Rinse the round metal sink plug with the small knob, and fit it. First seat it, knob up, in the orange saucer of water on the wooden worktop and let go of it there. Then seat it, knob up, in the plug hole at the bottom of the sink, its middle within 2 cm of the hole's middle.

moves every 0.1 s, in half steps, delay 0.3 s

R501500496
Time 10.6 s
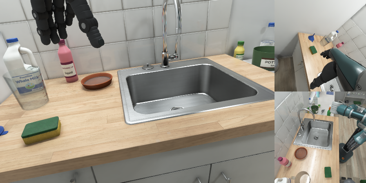C527 R474509313500600500419500558096t515488623i521606624m504606625r487607622l472604602e534472371

hold
Ri501500500r500489501l500498501
Ri502500500m501500500r500458494l502476507
Rm502500500r502436467l506446496
Rm502500500r503449447l507439468
Ri501500500r502476456l504462454
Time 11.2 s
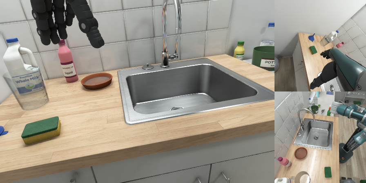C527 R474509313500600500419500558096t515488623i521606624m504606625r487604622l472604603e534472371

Rl502488463
Rl500500483
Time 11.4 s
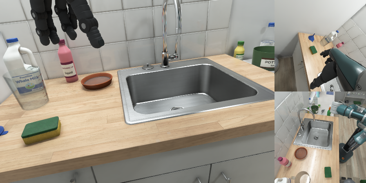C527 R474509313500600500419500558096t515488623i523605624m505606625r488563614l474578609e534472371

Ri500498501r500501495l501500494
R504502508502504501500t500506501i500491501m500494500e509492505
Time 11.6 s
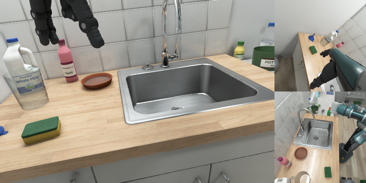C527 R474509313500600500419500558096t515488623i523605624m506606625r490540574l478538577e534472371

R505508525502510504500t500511501i500486501m500488500e524482515
R512514549502518507500t500511501i500488500m500488500e542470524
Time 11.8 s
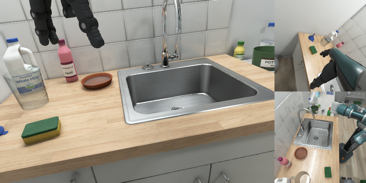C527 R474509313500600500419500558096t515488623i524605624m506606625r490539570l479539562e534472371

R517522568501526508500t500513500i500490499m500488500e553472533
R521526585501532511500t500513500i500489500m500488500e554490539
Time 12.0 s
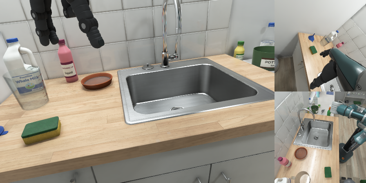C527 R474510313500600500419500559096t515489623i524602625m506605625r490540567l479539560e534471371

R524532594503536513500t500513500i500488500m500488500
R524534600504538514500t500513500i500487500m500488500
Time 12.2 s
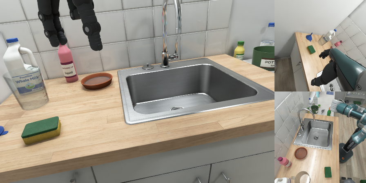C527 R474511318498600501423498563081t515498624i524592626m506596625r490540566l479539559e538469373

R523534599504538514500t500511500i500489500m500488500
R524534597504538514500t500510500i500495500m500493500
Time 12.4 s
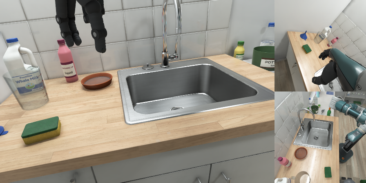C527 R476514326494600501430495571068t515505624i524586625m506589625r490540566l479539559e543467377

R524534597503540513500t500502500i500497500m500495500e550510531
R524534597503540513500t500502500m500497500e549502525
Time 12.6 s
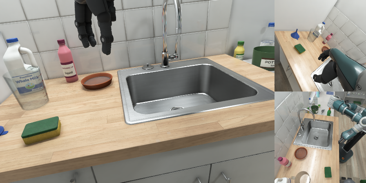C527 R479517337490599503440491580052t515513624i524578625m506581625r490540566l479539559e548469382

R523532599504538514500t500502500i500497500e548506524
R523532599504538514500t501511498i500494499m500494498r500500498l500501498e544522525
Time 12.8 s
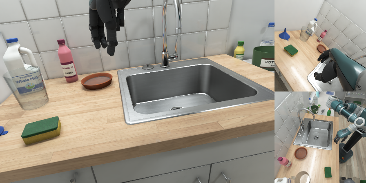C527 R480520347485599506452488587039t515519624i524572625m506575625r490540566l479539559e553472386

R523534599504538514500t500502500i500499500m500499500r500499500l500501500
R523534599504540514500t500499500i500502500r500499500l500500501
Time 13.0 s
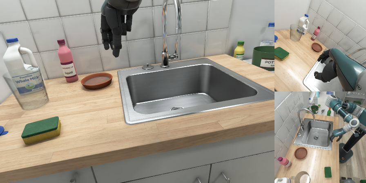C527 R483524357482598508465486593037t515520624i524572625m506573625r490540566l479539559e558472389

R524534597504540514500r500500501
R522534596503538513500
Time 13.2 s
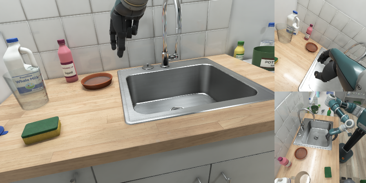C527 R485527368479597512478483596032t515523624i524569625m506571625r490540566l479539559e563474391

R521534597503538513500
R521534597504538514500
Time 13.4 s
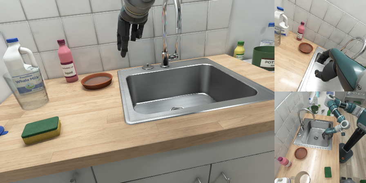C527 R487531378476596516492482598030t515525624i524569625m506570625r490540566l479540559e567477394

R524534597504540514500
R524534597504540514500
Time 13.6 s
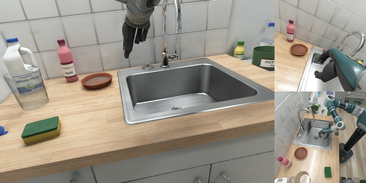C527 R489534388474595520506481598033t515523624i524571625m506571625r490540566l479539560e570480395

R521534597504538514500
R521534597504538514500
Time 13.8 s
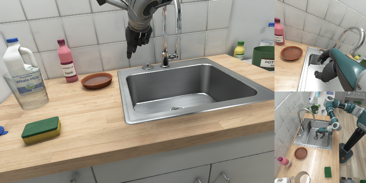C527 R491538399473593524520481596034t515522624i524571625m506571625r490540566l479539560e573483397

R521534597504538514500
R521534597504538514500
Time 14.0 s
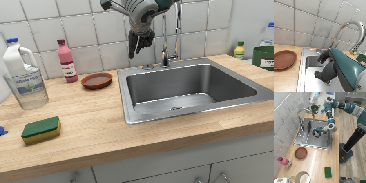C527 R493541409472592529534481592034t515522624i524571625m506571625r490540566l479539560e575486398

R521534597503538513500
R522532596503540513500
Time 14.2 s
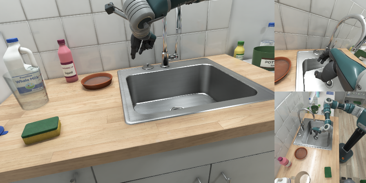C527 R495545420472590534547482587034t515522624i524571625m506571625r490540566l479539560e575489398

R522532596504540514500
R521534595504538514500
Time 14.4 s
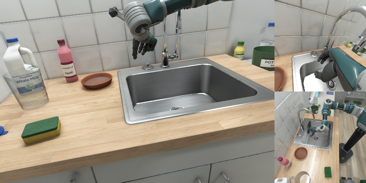C527 R497549430473588538558484579034t515522624i524571625m506571625r490540566l479539560e575492399

R518534595504536514500
R517532586503532513500
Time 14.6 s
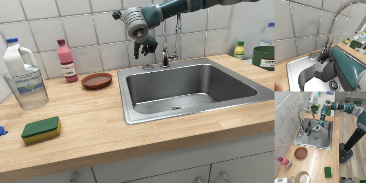C527 R499552440475587542569486571034t515522624i524571625m506571625r490540566l479539560e574495399

R516532578504528511500
R515532564502518507500
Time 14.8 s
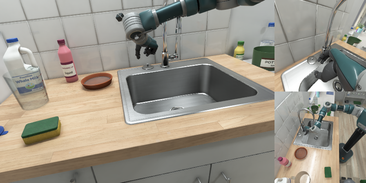C527 R501556451477585547579489560034t515522624i524571625m506571625r490540566l479539560e572498398

R511532553
R508526538502502501500
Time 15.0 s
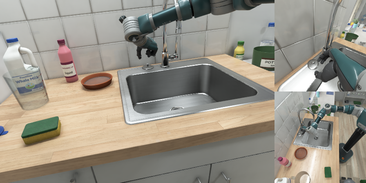C527 R503559460479584550586492550034t515522624i524571625m506571625r490540566l479539560e568501397

R507520526
R504512514
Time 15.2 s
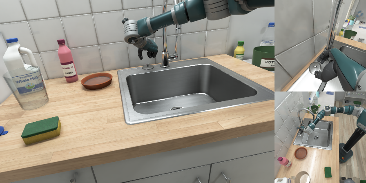C527 R505563468480583552590494544034t515522624i524571625m506571625r490540566l479539560e564504396

hold
hold
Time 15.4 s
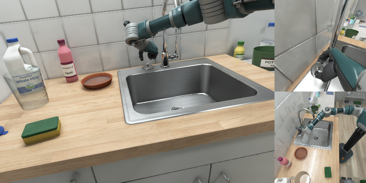C527 R506566472481583552590494543034t515522624i524571625m506571625r490540566l479539560e561506395

hold
hold
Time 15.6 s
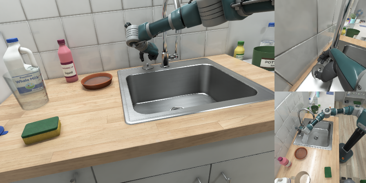C527 R506568475481583553590494543034t515522624i524571625m506571625r490540566l479539560e560508394

hold
hold
hold
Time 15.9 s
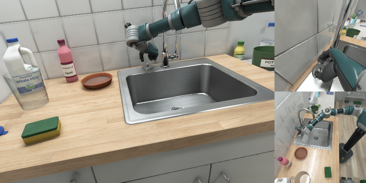C527 R506568475480583553590494543034t515522624i524571625m506571625r490540566l479539560e560508394

R501496493
hold
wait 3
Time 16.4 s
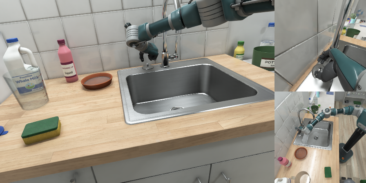C527 R506568474480583553590494543034t515522624i524571625m506571625r490540566l479539560e560508394

R503504497500502500500
R503508497
R504510498500504500500
R504508498500506500500
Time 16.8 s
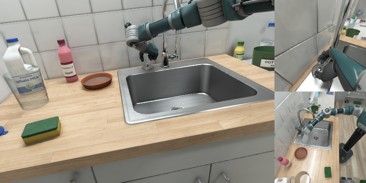C527 R506567474480583553590494543034t515522624i524571625m506571625r490540566l479539560e560508394

R504510498
R503510497500504500500
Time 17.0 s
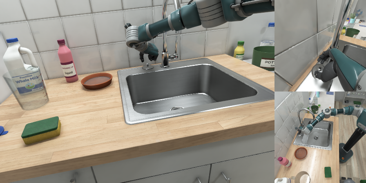C527 R506569474481583553591494542034t515522624i524571625m506571625r490540566l479539560e560508394

R503510497
R503510497
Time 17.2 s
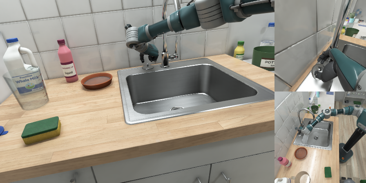C527 R507570475482583553591494540034t515522624i524571625m506571625r490540566l479539560e559509394

R502510494
R502510494
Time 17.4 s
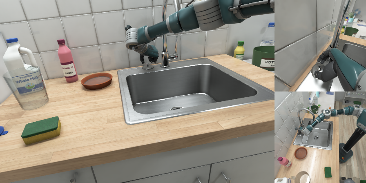C527 R507571475483583553592494539034t515522624i524571625m506571625r490540566l479539560e557510393

R501508496
R503506497
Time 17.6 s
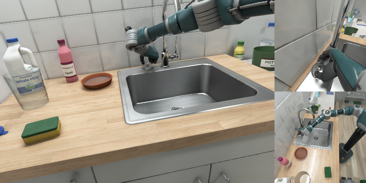C527 R507572475483583553592494539034t515522624i524571625m506571625r490540566l479539560e557511393

R501504496
R501504496
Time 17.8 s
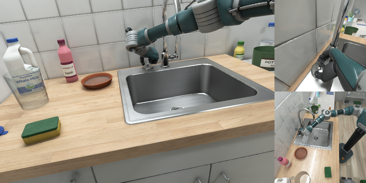C527 R507573475483583553592494539034t515522624i524571625m506571625r490540566l479539560e557512393

R501506496
R501506496
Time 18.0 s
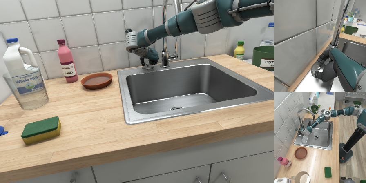C527 R507574475483583553592494539034t515522624i524571625m506571625r490540566l479539560e556512392

R501496496
hold
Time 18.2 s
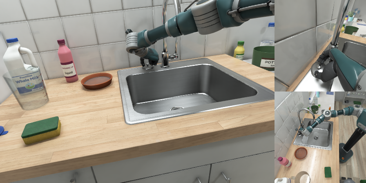C527 R507575475483583553592494539034t515522624i524571625m506571625r490540566l479539560e556513392

Rm500501500
R503498497
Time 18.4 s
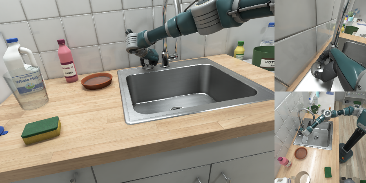C527 R507575475483583554592494539034t515522624i524571625m506571625r490540566l479539560e556513392

hold
hold
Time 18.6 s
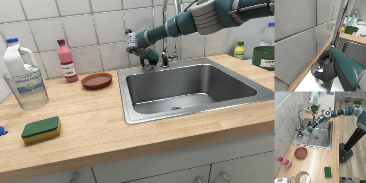C527 R507575475483583553592494539034t515522624i524571625m506571625r490540566l479539560e556513392

Rt500504500i500496500m500496500
Rm500495500
Rt500504500i500496500m500495500
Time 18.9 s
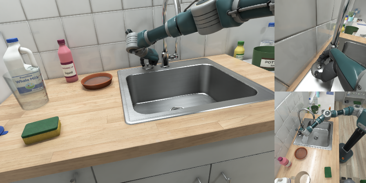C527 R507575475483583553592494539034t515522624i524571625m506572625r490540566l479539560e556513392

Rt500504500i500496500m500495500
Ri500496500m500495500
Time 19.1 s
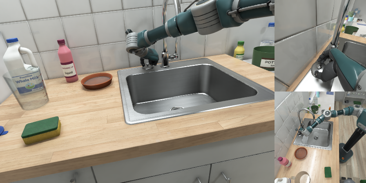C527 R507575475483583553592494539031t515524624i524569625m506570625r490540566l479539560e556513392

Rt500503500i500496500m500495500
Rt500503500i500495500m500495500
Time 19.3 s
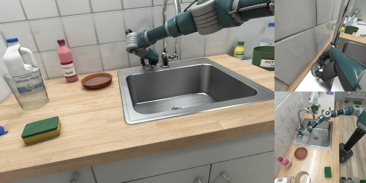C527 R507575475483583553592494539026t515526624i524567625m506567625r490540566l479539560e556513392

Rt500504500i500495500m500495500
Rt500499500i500495500m500494500
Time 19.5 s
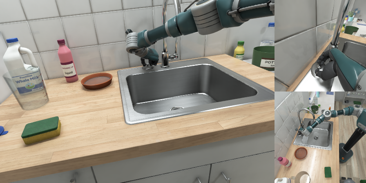C527 R507575475483583553592494539021t515528624i524564625m506564625r490540566l479539560e556513392

Ri500495500m500499499
Rt500503500i500499500m500497499
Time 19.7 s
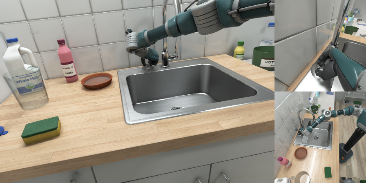C527 R507575475483583553592494539018t515529624i524562625m506562626r490540566l479539560e556513392

Rt501512498i499498499m499496498r500500498l500500499
Rt501519495i499495498m499492497r500500497l501500497
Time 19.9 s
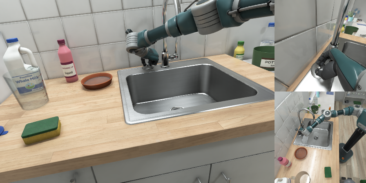C527 R507575475483583553592494539017t515529625i524559626m507561626r490540566l479539560e556513392

Rt502520493i498492497m499490496
Rr500500497l501501497
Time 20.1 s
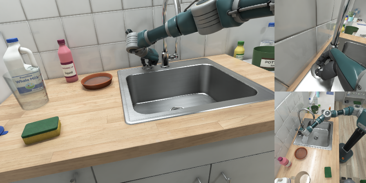C527 R507575475483583553592494539016t515529625i524558626m507561626r490540566l479539560e556513392

Ri498490497m500488496r500500497l501500497
Rt501518494m500488495
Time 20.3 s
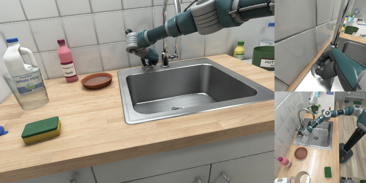C527 R507575475483583553592494539014t515531624i524559625m506561626r490540564l479539558e556513392

Rr500500497l500500498
Rt501515496i499494498m499492497l500500498
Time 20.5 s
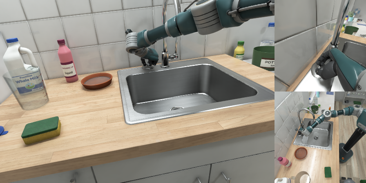C527 R507575475483583553592494539013t515532624i523559625m506561626r490540563l479540556e556513392

Rt501514496r500501497l500500498
Rl500501498
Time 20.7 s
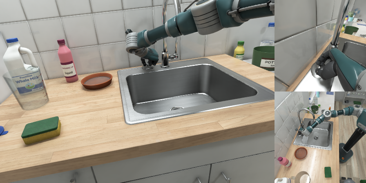C527 R507575475483583553592494539013t515531624i523558626m507560626r490540561l479539555e556513392

R502492494t501517495i499493497m499491497r500501498
R498474493t502519494i499492497m499491496r500501498l500501499
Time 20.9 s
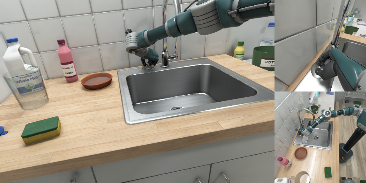C527 R507575475483583553592494539013t515531624i523558626m506560626r490540559l479540553e556513392

R489458488500498500500t501518494l500501499
R474452478500488500500t501514496i499495498m500493497r499501499
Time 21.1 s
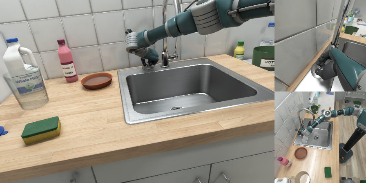C527 R507575475483583553592494539013t515531624i523558626m506560626r490541558l479540552e556513392

R460462467500476500500r499501499l500501499
R445474460501466498500r500502499
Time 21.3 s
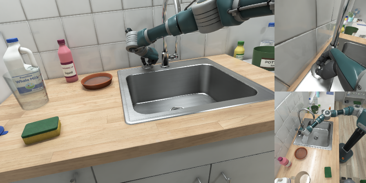C527 R506572475483583553592494539013t515531624i524557625m506560626r490541557l478541552e557512392

R436486455500462500500
R430492453500460500500
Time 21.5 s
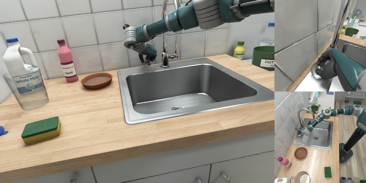C527 R503568472480583552590494543013t515531624i524558625m506560626r490541556l478541551e558509393

R431492454500460500500
R430490453500458500500
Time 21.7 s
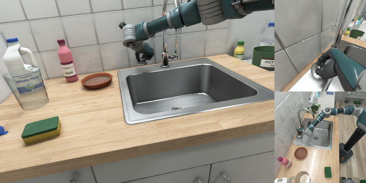C527 R497566468474583550584493554013t515531624i524558625m506560626r490543556l478542551e560506394

R430490453500458500500
R430490453502458501500
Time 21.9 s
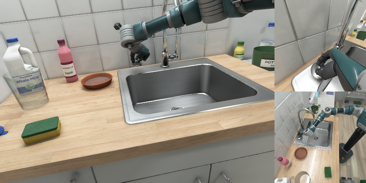C527 R490565464468583546576494565013t515531624i524558625m506560626r490543556l478542551e560505395

R430492453500458500500t500514496
R430490456500458500500
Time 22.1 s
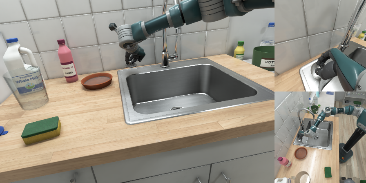C527 R481564458460583539563494578013t515531624i524558625m506560626r490543556l478542551e560504395

R430490456499460502500t500515495i499494498
R430490456500460503500t500514496
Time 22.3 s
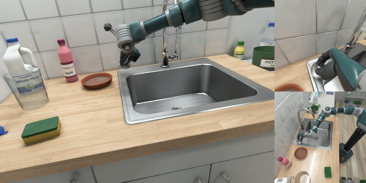C527 R475564455456583535554493584013t515531624i524558625m506560626r490543556l478542551e560504395

R435492457500462500500
R441496462500464500500t500515496
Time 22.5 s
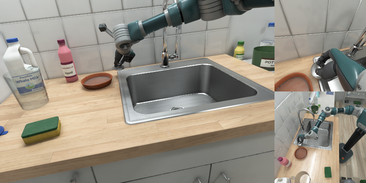C527 R468563450452583528541493591013t515531624i524558625m506560626r490543556l478542551e559503394

R448504465500472500500t500514496
R454512468502484501500t500515495
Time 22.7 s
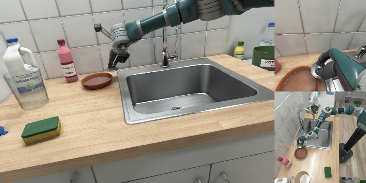C527 R461562446448583521529494596013t515531624i524558625m506560626r490543556l478542551e558503394

R459516469t500514496
R468518476
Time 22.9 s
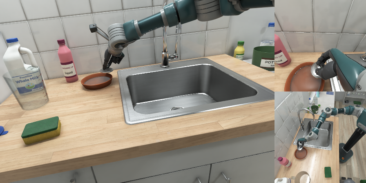C527 R455562442446583514517494598013t515531624i524558625m506560626r490543556l478542551e556503393

R478514482
hold
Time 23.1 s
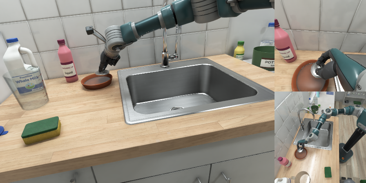C527 R450564439446583512513494599013t515531624i524558625m506560626r490543556l478542551e553504392

hold
R503498497
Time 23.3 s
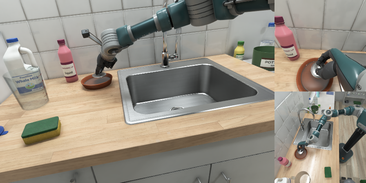C527 R447566437446583512512493599013t515531624i524558625m506560626r490543556l478542551e550506390

hold
hold
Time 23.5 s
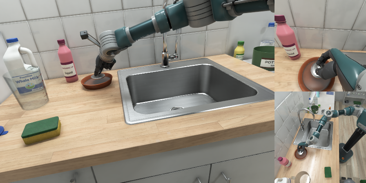C527 R446567436446583512513493599013t515531624i524558625m506560626r490543556l478542551e548506389

R498502496
R497506495
R496508492
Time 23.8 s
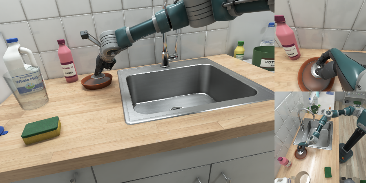C527 R446567436445583513513493599013t515531624i524558625m506560626r490543556l478542551e549506389

R496508492499500502500
R495508493
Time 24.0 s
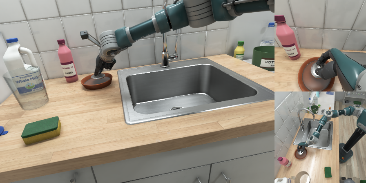C527 R446567436445583513513493599013t515531624i524558625m506560626r490543556l478542551e548507389

R495508493
R495508493500498500500
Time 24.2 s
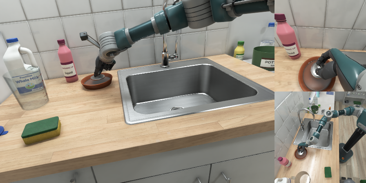C527 R445568436445583512513494599013t515531624i524558625m506560626r490543556l478542551e548507388

R498508493
R499508494
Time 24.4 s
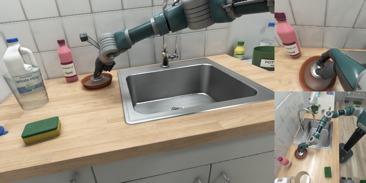C527 R445569436445583512513494599013t515531624i524558625m506560626r490543556l478542551e547508388

R501508496
R501508496
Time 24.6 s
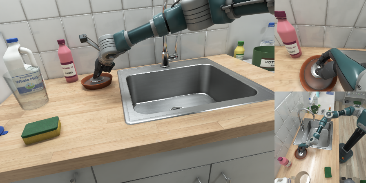C527 R444570435445583511512494599013t515531624i524558625m506560626r490543556l478542551e546509387

R503506497
R503506497
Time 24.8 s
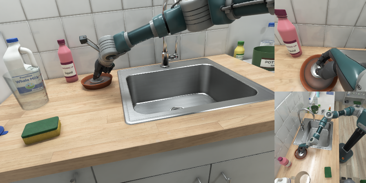C527 R444571435445583511512494599013t515531624i524558625m506560626r490543556l478542551e546509387

R501506498
R501506496
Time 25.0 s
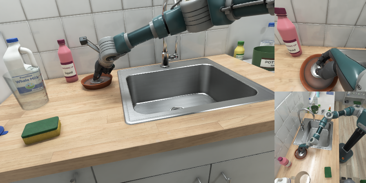C527 R444572435445583511512494599013t515531624i524558625m506560626r490543556l478542551e546510387

R501504496
R501506496
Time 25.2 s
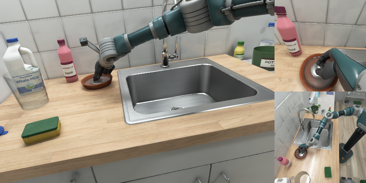C527 R444573435445583511512494599013t515531624i524558625m506560626r490543556l478542551e546510387

R501498496t501517495i498493498
Ri498493497
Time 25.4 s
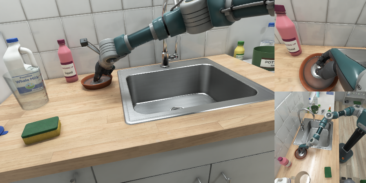C527 R444573435445583511512494599013t515531624i524558625m506560626r490543556l478542551e546510387

R501498498m500492497
hold
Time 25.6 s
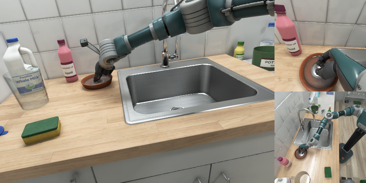C527 R444574435445583511512494599013t515531624i524558625m506560625r490543556l478542551e546511387

hold
hold
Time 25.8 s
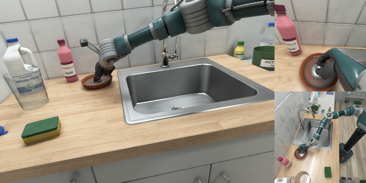C527 R444573435445583511512494599013t515531624i523558625m506560626r490543556l478542551e546510387

Rt501513496i499494498m500494498
Rt500504499i500498499m500498499
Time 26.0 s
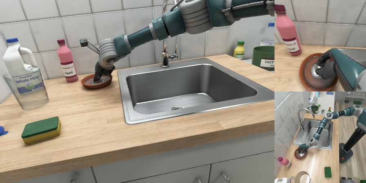C527 R444573435445583511512494599013t515531624i523558625m506560625r490543556l478542551e546510387

Rt500499500i500501500m500501500
Rt500499500i500501500
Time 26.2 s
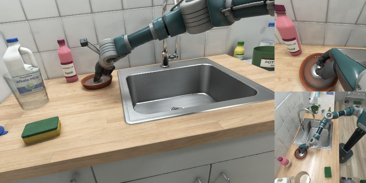C527 R444573435445583511512494599013t515531624i523558625m506560625r490543556l478542551e546510387

Rt500498500i500502500m500502500
Rt500498500i500502500m500503500
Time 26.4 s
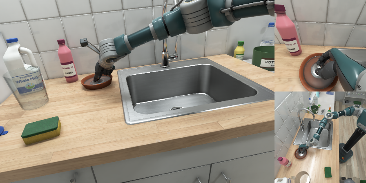C527 R444573435445583511512494599013t515531625i523558625m506560625r490543556l478542551e546510387

Rt500495500i500507500m500507500r500499501l500499501
Rt500494500i500509500m500510500r500499502
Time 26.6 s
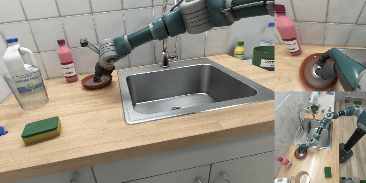C527 R444574435445583511512495599016t515529625i523559625m506561625r490543556l478542551e546511387

Rt500496500m500506500r500498506l501498505
Rt500499500r500499504l501499504
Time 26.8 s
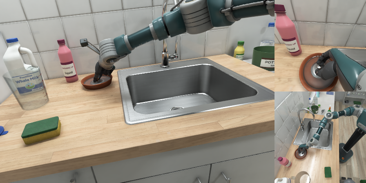C527 R444574435445583511512495599018t515528625i523560625m506562625r490543556l478542551e546511387

R501494496t500499500i500502500r500497505l501499506
R501478496i500502500m500501500r500498504
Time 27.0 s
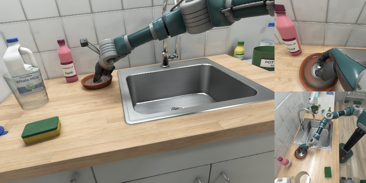C527 R444574435445583511512495599027t515525625i523566625m506568625r490542557l478541551e546511387

R500464497501498498500l500499504
R500464497504490493500l500500502
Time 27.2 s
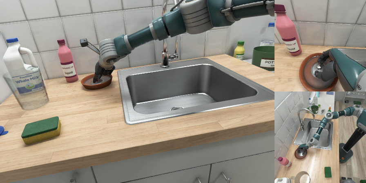C527 R444574435445583511512495599032t515523625i524569625m506571625r490541560l479540555e546511387

R500478497506482487500r500501501l500500501
R498488499508474481500r500501501
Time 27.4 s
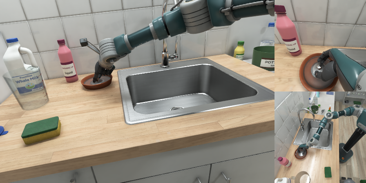C527 R444571435445583511512494599033t515523625i524570625m506571625r491539563l479539558e546509387

R498492499509470479500
R497492497511468478500r499501501
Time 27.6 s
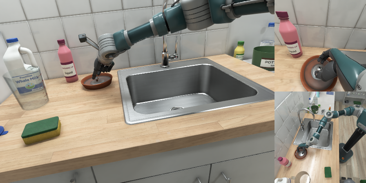C527 R444569435446584511509493599034t515523625i524571625m506571625r491539564l479539559e547508388

R498490496511468478500
R498490496508466478500r500500501
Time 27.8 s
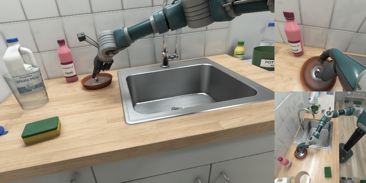C527 R444567435451587508500491600034t515523625i524571625m506571625r491540565l479539559e547506388

R498492496508466478500
R497492497511468478500
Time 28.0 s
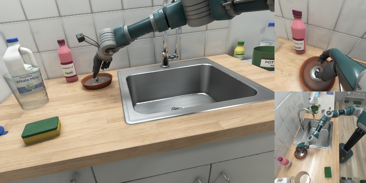C527 R444567435457590506489487599034t515523625i524571625m506571625r490540565l479539559e547505388

R498492496511468478500
R498492496511468478500
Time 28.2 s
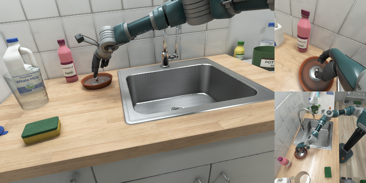C527 R444566435463593505476486596034t515523625i524571625m506571625r490540566l479539559e547504388

R500492497509470479500
R498494496508472481500
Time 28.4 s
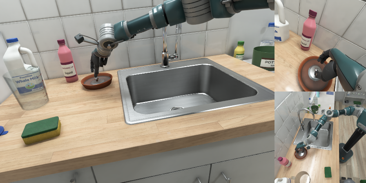C527 R443566435470595504464485592034t515523625i524571625m506571625r490540566l479539559e546504387

R498494496507474482500
R499496494507478485500
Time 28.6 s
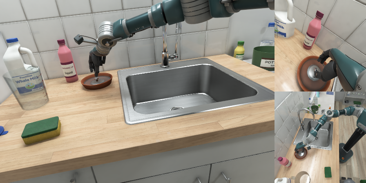C527 R444565435477597504453485587034t515523625i524571625m506571625r490540566l479539559e545503387

R499494494505482488500
R501496496505486491500
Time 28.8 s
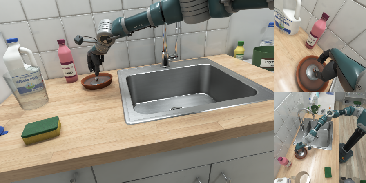C527 R443565435483598505444486582034t515523625i524571625m506571625r490540566l479539559e544503386

R501496496504490493500
hold
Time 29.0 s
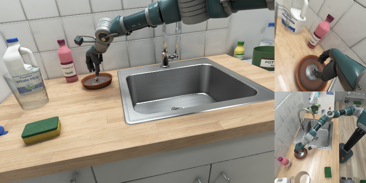C527 R443565435488599506437488577034t515523625i524571625m506571625r490540566l479539559e542503385

hold
hold
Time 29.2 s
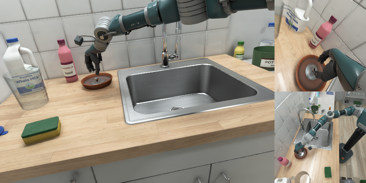C527 R443564435491599507432489573034t515523625i524571625m506571625r490540566l479539559e541503384

hold
hold
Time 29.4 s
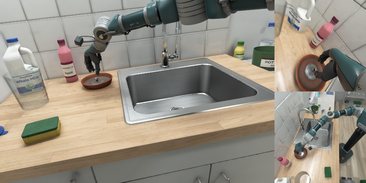C527 R443564435493599508431490571034t515523625i524571625m506571625r490540566l479539559e541503384

R504498495
hold
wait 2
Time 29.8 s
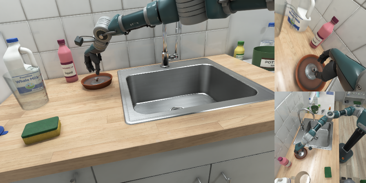C527 R443564435493599507431490571034t515523625i524571625m506571625r490540566l479539559e541503384

R504510495
R504524495i500499500m500499500
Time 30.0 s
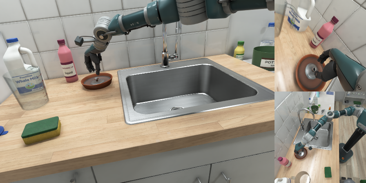C527 R443564435493599507431490571034t515523625i524571625m506571625r490540566l479539559e541503384

R504536495
R502536494
R502530494
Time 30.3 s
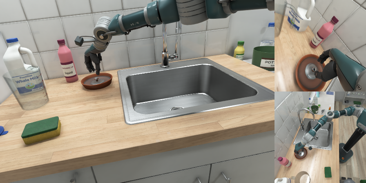C527 R443565435493599508431490571034t515523625i524571625m506571625r490540566l479539559e541504384

R502520494
R502510494
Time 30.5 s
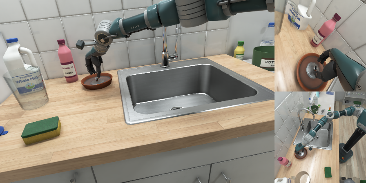C527 R444569435493599507431490572033t515523625i524570625m506571625r490540566l479539559e541506384

hold
hold
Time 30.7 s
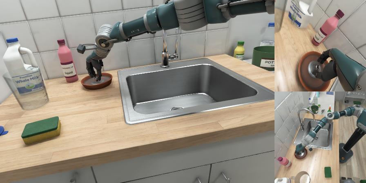C527 R444572435493599507431490571033t515523625i524570625m506571625r490540566l479539559e540508383

Rt500504500i500498500m500497500
Rt500506500i500496500m500495500
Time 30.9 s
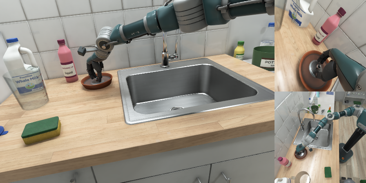C527 R444574435493599507431490571033t515523625i524570625m506571625r490540566l479539559e540508383

Rt500506500i500496500m500495500
Rt500505500i500496500m500495500
Rt500505500i500496500m500495500
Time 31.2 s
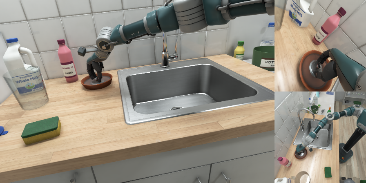C527 R444574435493599508431490571032t515523625i524570625m506570625r490540566l479539559e540508383

Rt500505500i500496500m500495500
Rt500505500i500496500m500495500
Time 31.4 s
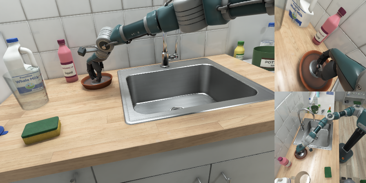C527 R444574435493599507431490571024t515528625i524567625m506566625r490540566l479539559e540508383

Rt500500499i500496500m500500499
Rt500500499i500495500m500500499
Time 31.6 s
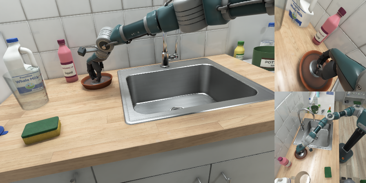C527 R444574435493599507431490571019t515530625i524565625m506563625r490540566l479539559e540508383

Rt500507498i500499499m500496498
Rt501515496i499497498m500493498r500500497l500500498
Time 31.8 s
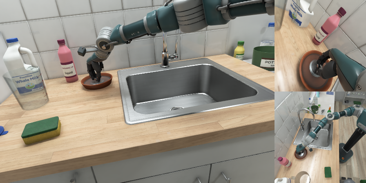C527 R444574435493599507431490571016t515531625i524562625m506562626r490540566l479539559e540508383

Rl501500497
Rt501515496i499495499m499492498r500500497
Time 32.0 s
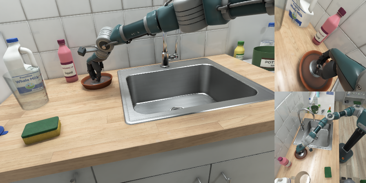C527 R444574435493599507431490571017t515530625i524561626m506562625r490540566l479539559e540508383

Rm499491497r500500497l501501497
Rr500500497
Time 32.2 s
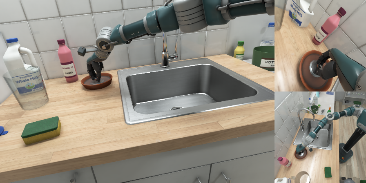C527 R444574435493599507431490571014t515532624i524561625m507562625r490540566l479539559e540508383

Rt501514496i499493498m500491496r500500497l500500498
Rt501515495r500500497l500500498
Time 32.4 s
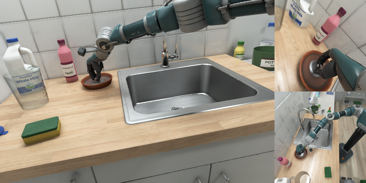C527 R444574435493599507431490571014t515533624i524561625m506562626r490540563l479539557e540508383

Rl500500498
R504488495t501516495r500501497l500501498
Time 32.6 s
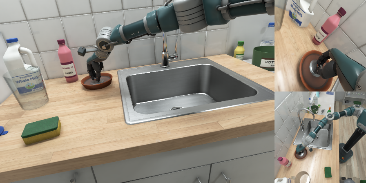C527 R444574435493599507431490571013t515533624i524561625m506561626r490540561l479540555e540508383

R504470495m500491496l500501498
R518452494502504501500
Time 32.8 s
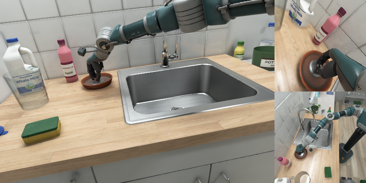C527 R444574435493599507431490571013t515533624i524561625m506561626r491540560l479540554e540508383

R543444491502508501500t502517495m499490496r499501499l500501499
R576456490500516500500i498492497l500501499
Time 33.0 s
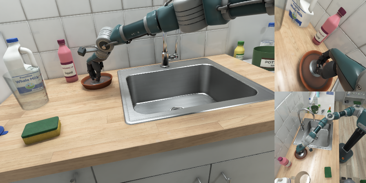C527 R444573435493599507431490571013t515533624i524561625m506561626r491540558l479540553e540508383

R601478487500522500500t502519494i498491497m499490496r499501499
R614498484500524500500r500502499
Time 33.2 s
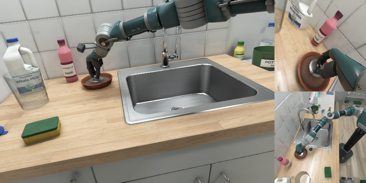C527 R444569434493599508431489572012t515534624i524561625m507561625r491541557l479541552e542505385

R618504483498524499500
R616508484498526499500
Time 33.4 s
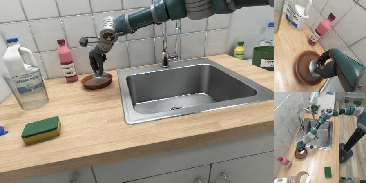C527 R451564434493599509435489575012t515534625i524561625m506560625r490541557l478542551e550499390

R616510484498526499500
R615518486498526499500
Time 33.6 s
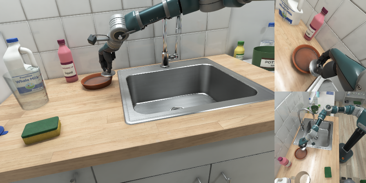C527 R462564433493599510442488580012t515534625i524561625m505560625r490542556l478542551e561496395

R615524486498526499500
R612536486500526497500e572510507
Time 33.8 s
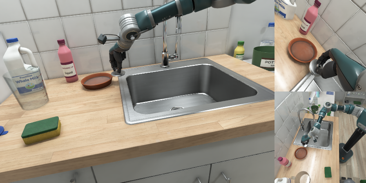C527 R474564432494599510449489585012t515534625i524561625m505560625r490543556l478542551e570495398

R608546485500526497500e564512504
R602554486500526497500e558518501
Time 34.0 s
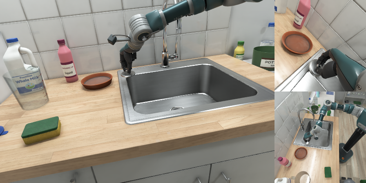C527 R485566430494599510456489589012t515534625i524561625m505560625r490543556l478542551e579495400

R599560486500526500500e550524499
R597566489500526500500
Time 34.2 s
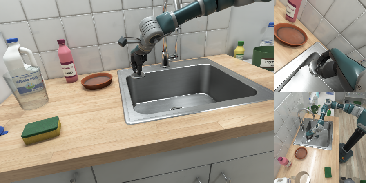C527 R499570429496599510467489594012t515534625i524561625m505560625r490543556l478542551e590496401

R595568488500526500500t501518493m500490495
R593568488498526499500
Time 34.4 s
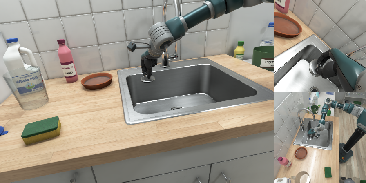C527 R507574428497599510473489596012t515534625i524561625m505560625r490543556l478542551e593497401

R590568488500526500500
R576570490501522498500
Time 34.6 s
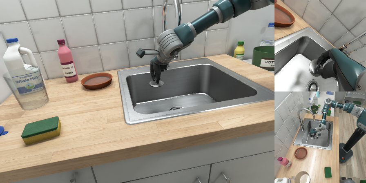C527 R517581427497599511482489598012t515534625i524561625m505560625r490543556l478542551e598499401

R559574491501516498500
R536570494500510500500
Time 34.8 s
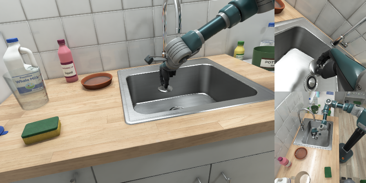C527 R528589426499599510493490599012t515534624i524561625m505560625r490543556l478542551e605503400

R519564495
R508550496
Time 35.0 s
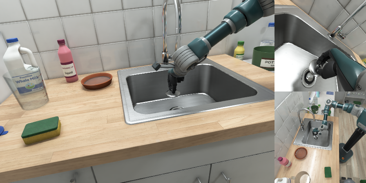C527 R535595426499599511499489599012t515534624i524561625m505560625r490543556l478542551e606505400

R503538497
R501522498
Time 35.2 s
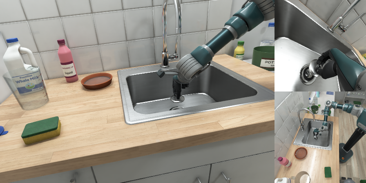C527 R539602425500599511503489599012t515534624i524561625m505560625r490543556l478542551e605508399

hold
R500500497
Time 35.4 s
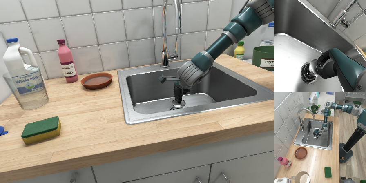C527 R540608425500599511504489599012t515534624i524561625m505560625r490543556l478542551e603510399

R500498497t500518494
hold
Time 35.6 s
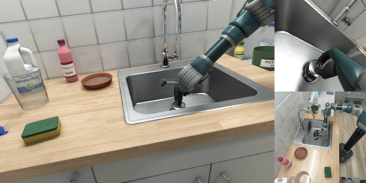C527 R540611425500599511504489599012t515534624i524561625m505560625r490543556l478542551e602511399

hold
hold
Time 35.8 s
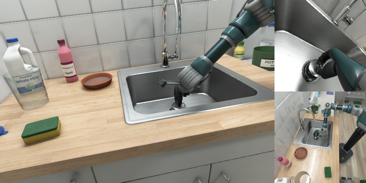C527 R540611425500599511504489599012t515534624i524561625m505560625r490543556l478542551e602512399

R498498499
hold
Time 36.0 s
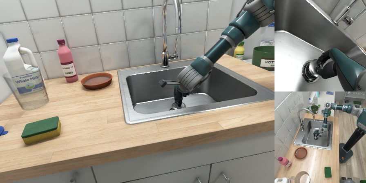C527 R540611425500599511504489599012t515534624i524561625m505560625r490543556l478542551e602512399

R498498499
hold
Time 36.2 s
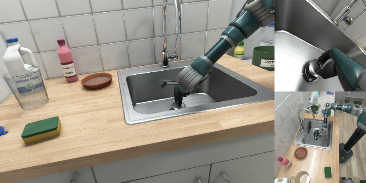C527 R540611425500599511504489599012t515534624i524561625m505560625r490543556l478542551e602512399

hold
R500500497
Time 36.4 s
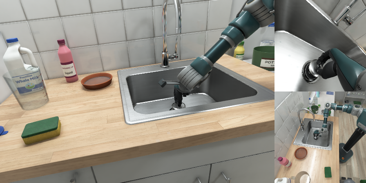C527 R540611425500599511504489599012t515534624i524561625m505560625r490543556l478542551e602512399

R499504494501500498500
R499508492
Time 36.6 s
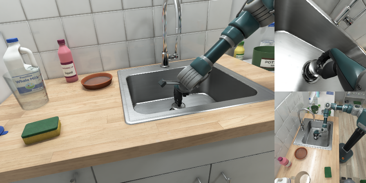C527 R540611425500599511504489599012t515534624i524561625m505560625r490543556l478542551e602512399

R499510492
R501510493498500499500
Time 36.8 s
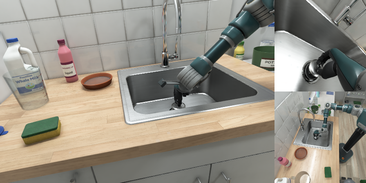C527 R539611425500599511504489599012t515534624i524561625m505560625r490543556l478542551e602512399

R502510494e489500501
R501510496
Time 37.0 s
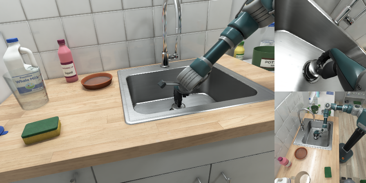C527 R539612425500599511503489599012t515534624i524561625m505560625r490543556l478542551e601512399

R500510497
R501510498
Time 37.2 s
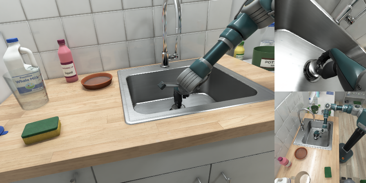C527 R539614424501599511503489599012t515534624i524561625m505560625r490543556l478542551e600513399

R501508498
R501506498
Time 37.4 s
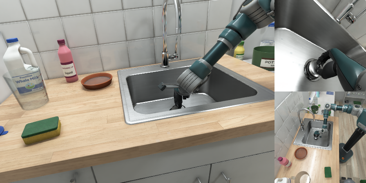C527 R539615424501599510503490599012t515534624i524561625m505560625r490543556l478542551e599513400

R500506497
R500506497
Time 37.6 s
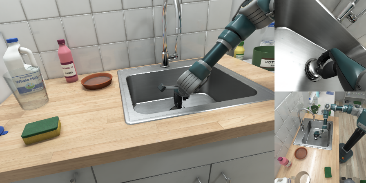C527 R539616424501599510503490599012t515534624i524561625m505560625r490543556l478542551e598513400

R500506497
R500506497
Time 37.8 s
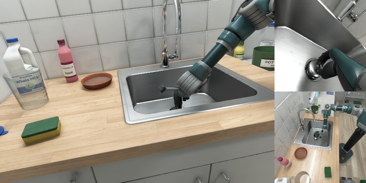C527 R539617424501599510503490599012t515534624i524561625m505560625r490543556l478542551e598514400

R500506497
R500498497t501517494i498490496
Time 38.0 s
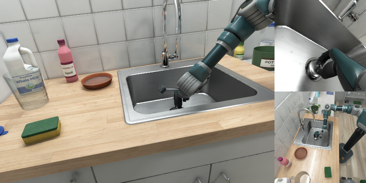C527 R539618424501599510503490599012t514534624i524561625m505560625r490543556l478542551e597514400

hold
hold
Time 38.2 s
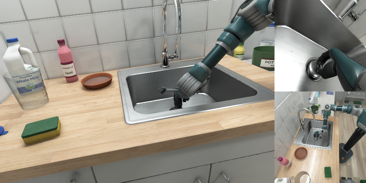C527 R539618424501599510503490599012t514534624i524561625m505560625r490543556l478542551e597514399

hold
hold
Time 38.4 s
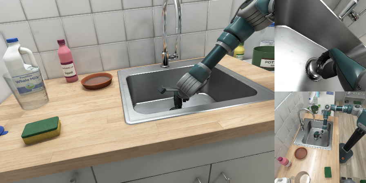C527 R539618424501599510503490599012t514534624i524561625m505560625r490543556l478542551e597514399

hold
Rt502514496i499493498m500491496
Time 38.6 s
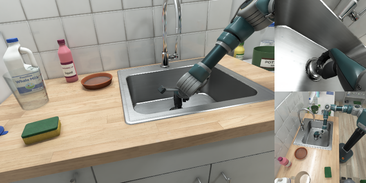C527 R539618424501599510503490599012t514534624i523560625m505560625r490543556l478542551e597514399

Rt501505499i500497499m500497499
Rt500499500i500501500m500501500
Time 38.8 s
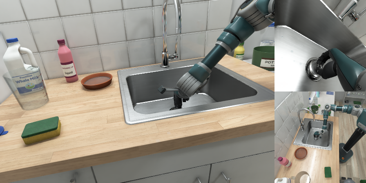C527 R539618424501599510503490599012t514534624i523560625m505560625r490543556l478542551e597514399

Rt500499500m500501500
Rt500498500i499502500m500502500
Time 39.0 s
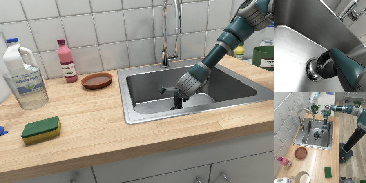C527 R539618424501599510503490599012t514534624i523560625m505560625r490543556l478542551e597514399

Rt500498500i500502500m500502500
Rt500494500i500505500m500505500r500499501l500500501
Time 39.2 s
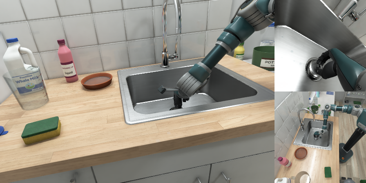C527 R539618424501599510503490599014t514533625i524561625m505561626r490543556l478542551e597514399

Rt500493500i500508500m500507500r500498504l500498504
Rt501494500i500506500m501506500l500499503
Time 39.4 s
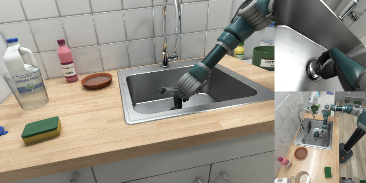C527 R539618424501599510503490599016t514531625i524563625m505562626r490543556l478542551e597514399

Ri500502500r500499507l501498505
Rr500499505l500500503
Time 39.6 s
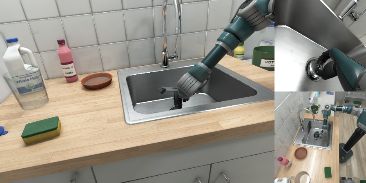C527 R539618424501599510503490599020t514530625i523564625m505564626r490543556l478542551e597514399

Rr500499504l500500503
R500496497t500498500i500502500m500501500r500500502l500500502
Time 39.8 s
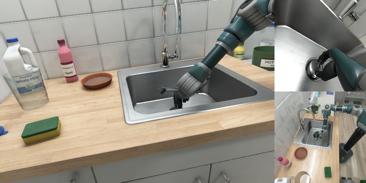C527 R539618424501599510503490599030t514525625i523570625m506569626r490541559l478540554e597514399

R500484497t500496500i500504500m500503500r500500502
R500466497t500498500i500502500m500502500
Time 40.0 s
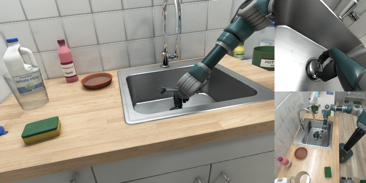C527 R539618424501599510503490599031t515524625i523570625m506570626r490541563l478540556e597514399

R498442496t500494500i500506500m500506500l501500501
R492426494t500499500i500501500m500502500
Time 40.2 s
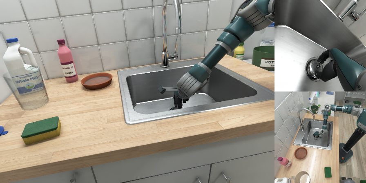C527 R539618424501599510503490599031t515524625i523570625m506570626r490540564l478540557e597514399

R480414489t500494500i500506500m500506500
R470412486t501499500i500501500m500501500l500499501
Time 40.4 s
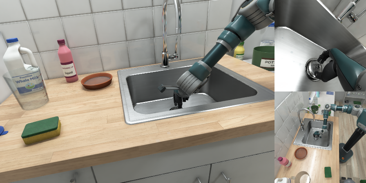C527 R539615424501599510503490599036t515521625i523572625m506572626r490540565l478540558e599513400

R464418484t501493500i500506500m500506500
R464428484t500499500i500501500m500501500
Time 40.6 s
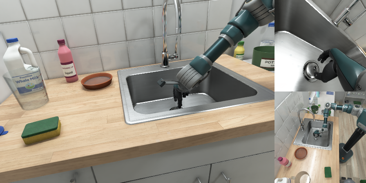C527 R539608424501599510503490599041t514519625i524575625m506575626r490540566l479540559e602510400

R469440485t500494500i500506500m500506500
R475450487t500499500i500501500m500501500e487478503
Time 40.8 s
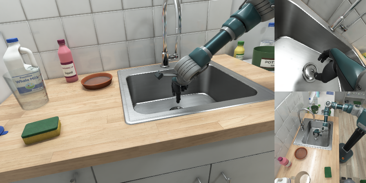C527 R536599423501599510503489599045t515517625i524577625m506577626r490540566l479540559e603507400

R480462489t500495500i500505500m500505500
R485470493
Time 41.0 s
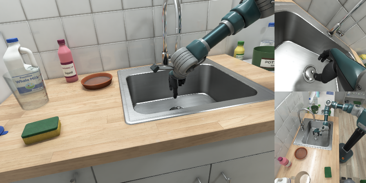C527 R532592421501599510503490599050t515514625i524579625m506580626r490540566l479539560e603505400

R494484495
hold
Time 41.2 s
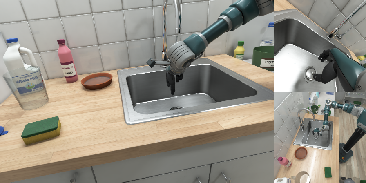C527 R530587420501599510503490599054t515513625i524581625m506582626r490540566l479539560e602503400

R500498497
hold
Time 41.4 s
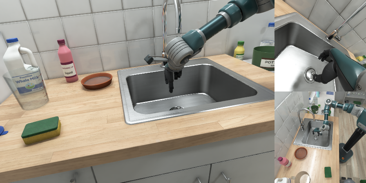C527 R528584419501599510503490599058t515511625i524583625m506584626r490540566l479539560e601501400

hold
hold
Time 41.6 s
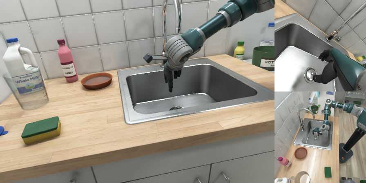C527 R528583419501599510503490599060t515510625i524584625m506585626r490540566l479539560e601501400

hold
hold
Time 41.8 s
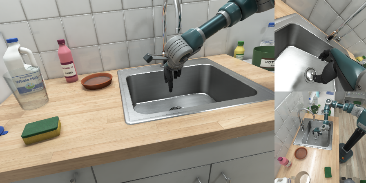C527 R528583419501599510503490599060t515510625i524584625m506585626r490540566l479539560e601501400

hold
hold
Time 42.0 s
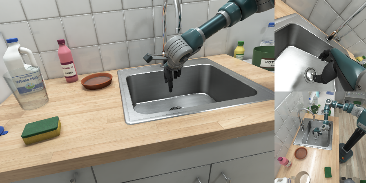C527 R527583419501599510503490599060t515510625i524584625m506585626r490540566l479539560e601501400

hold
hold
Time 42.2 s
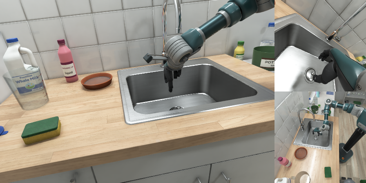C527 R527583419501599510503490599060t515510625i524584625m506585626r490540566l479539560e601501400

hold
hold
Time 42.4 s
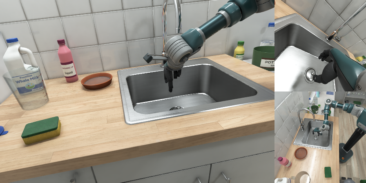C527 R527583419501599510503490599060t515510625i524584625m506585626r490540566l479539560e601501400

hold
hold
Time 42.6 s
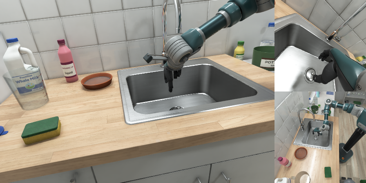C527 R528583419501599510503490599060t515510625i524584625m506585626r490540566l479539560e601501400

hold
hold
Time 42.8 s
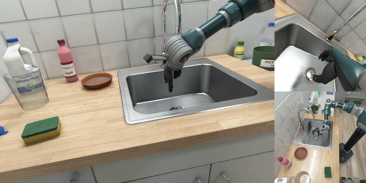C527 R528583419501599510503490599060t515510625i524584625m506585626r490540566l479539560e601501400

hold
hold
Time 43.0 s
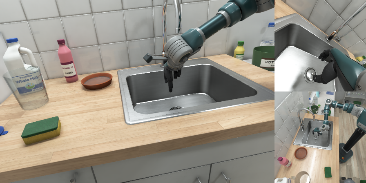C527 R528583419501599510503490599060t515510625i524584625m506585626r490540566l479539560e601501400

done
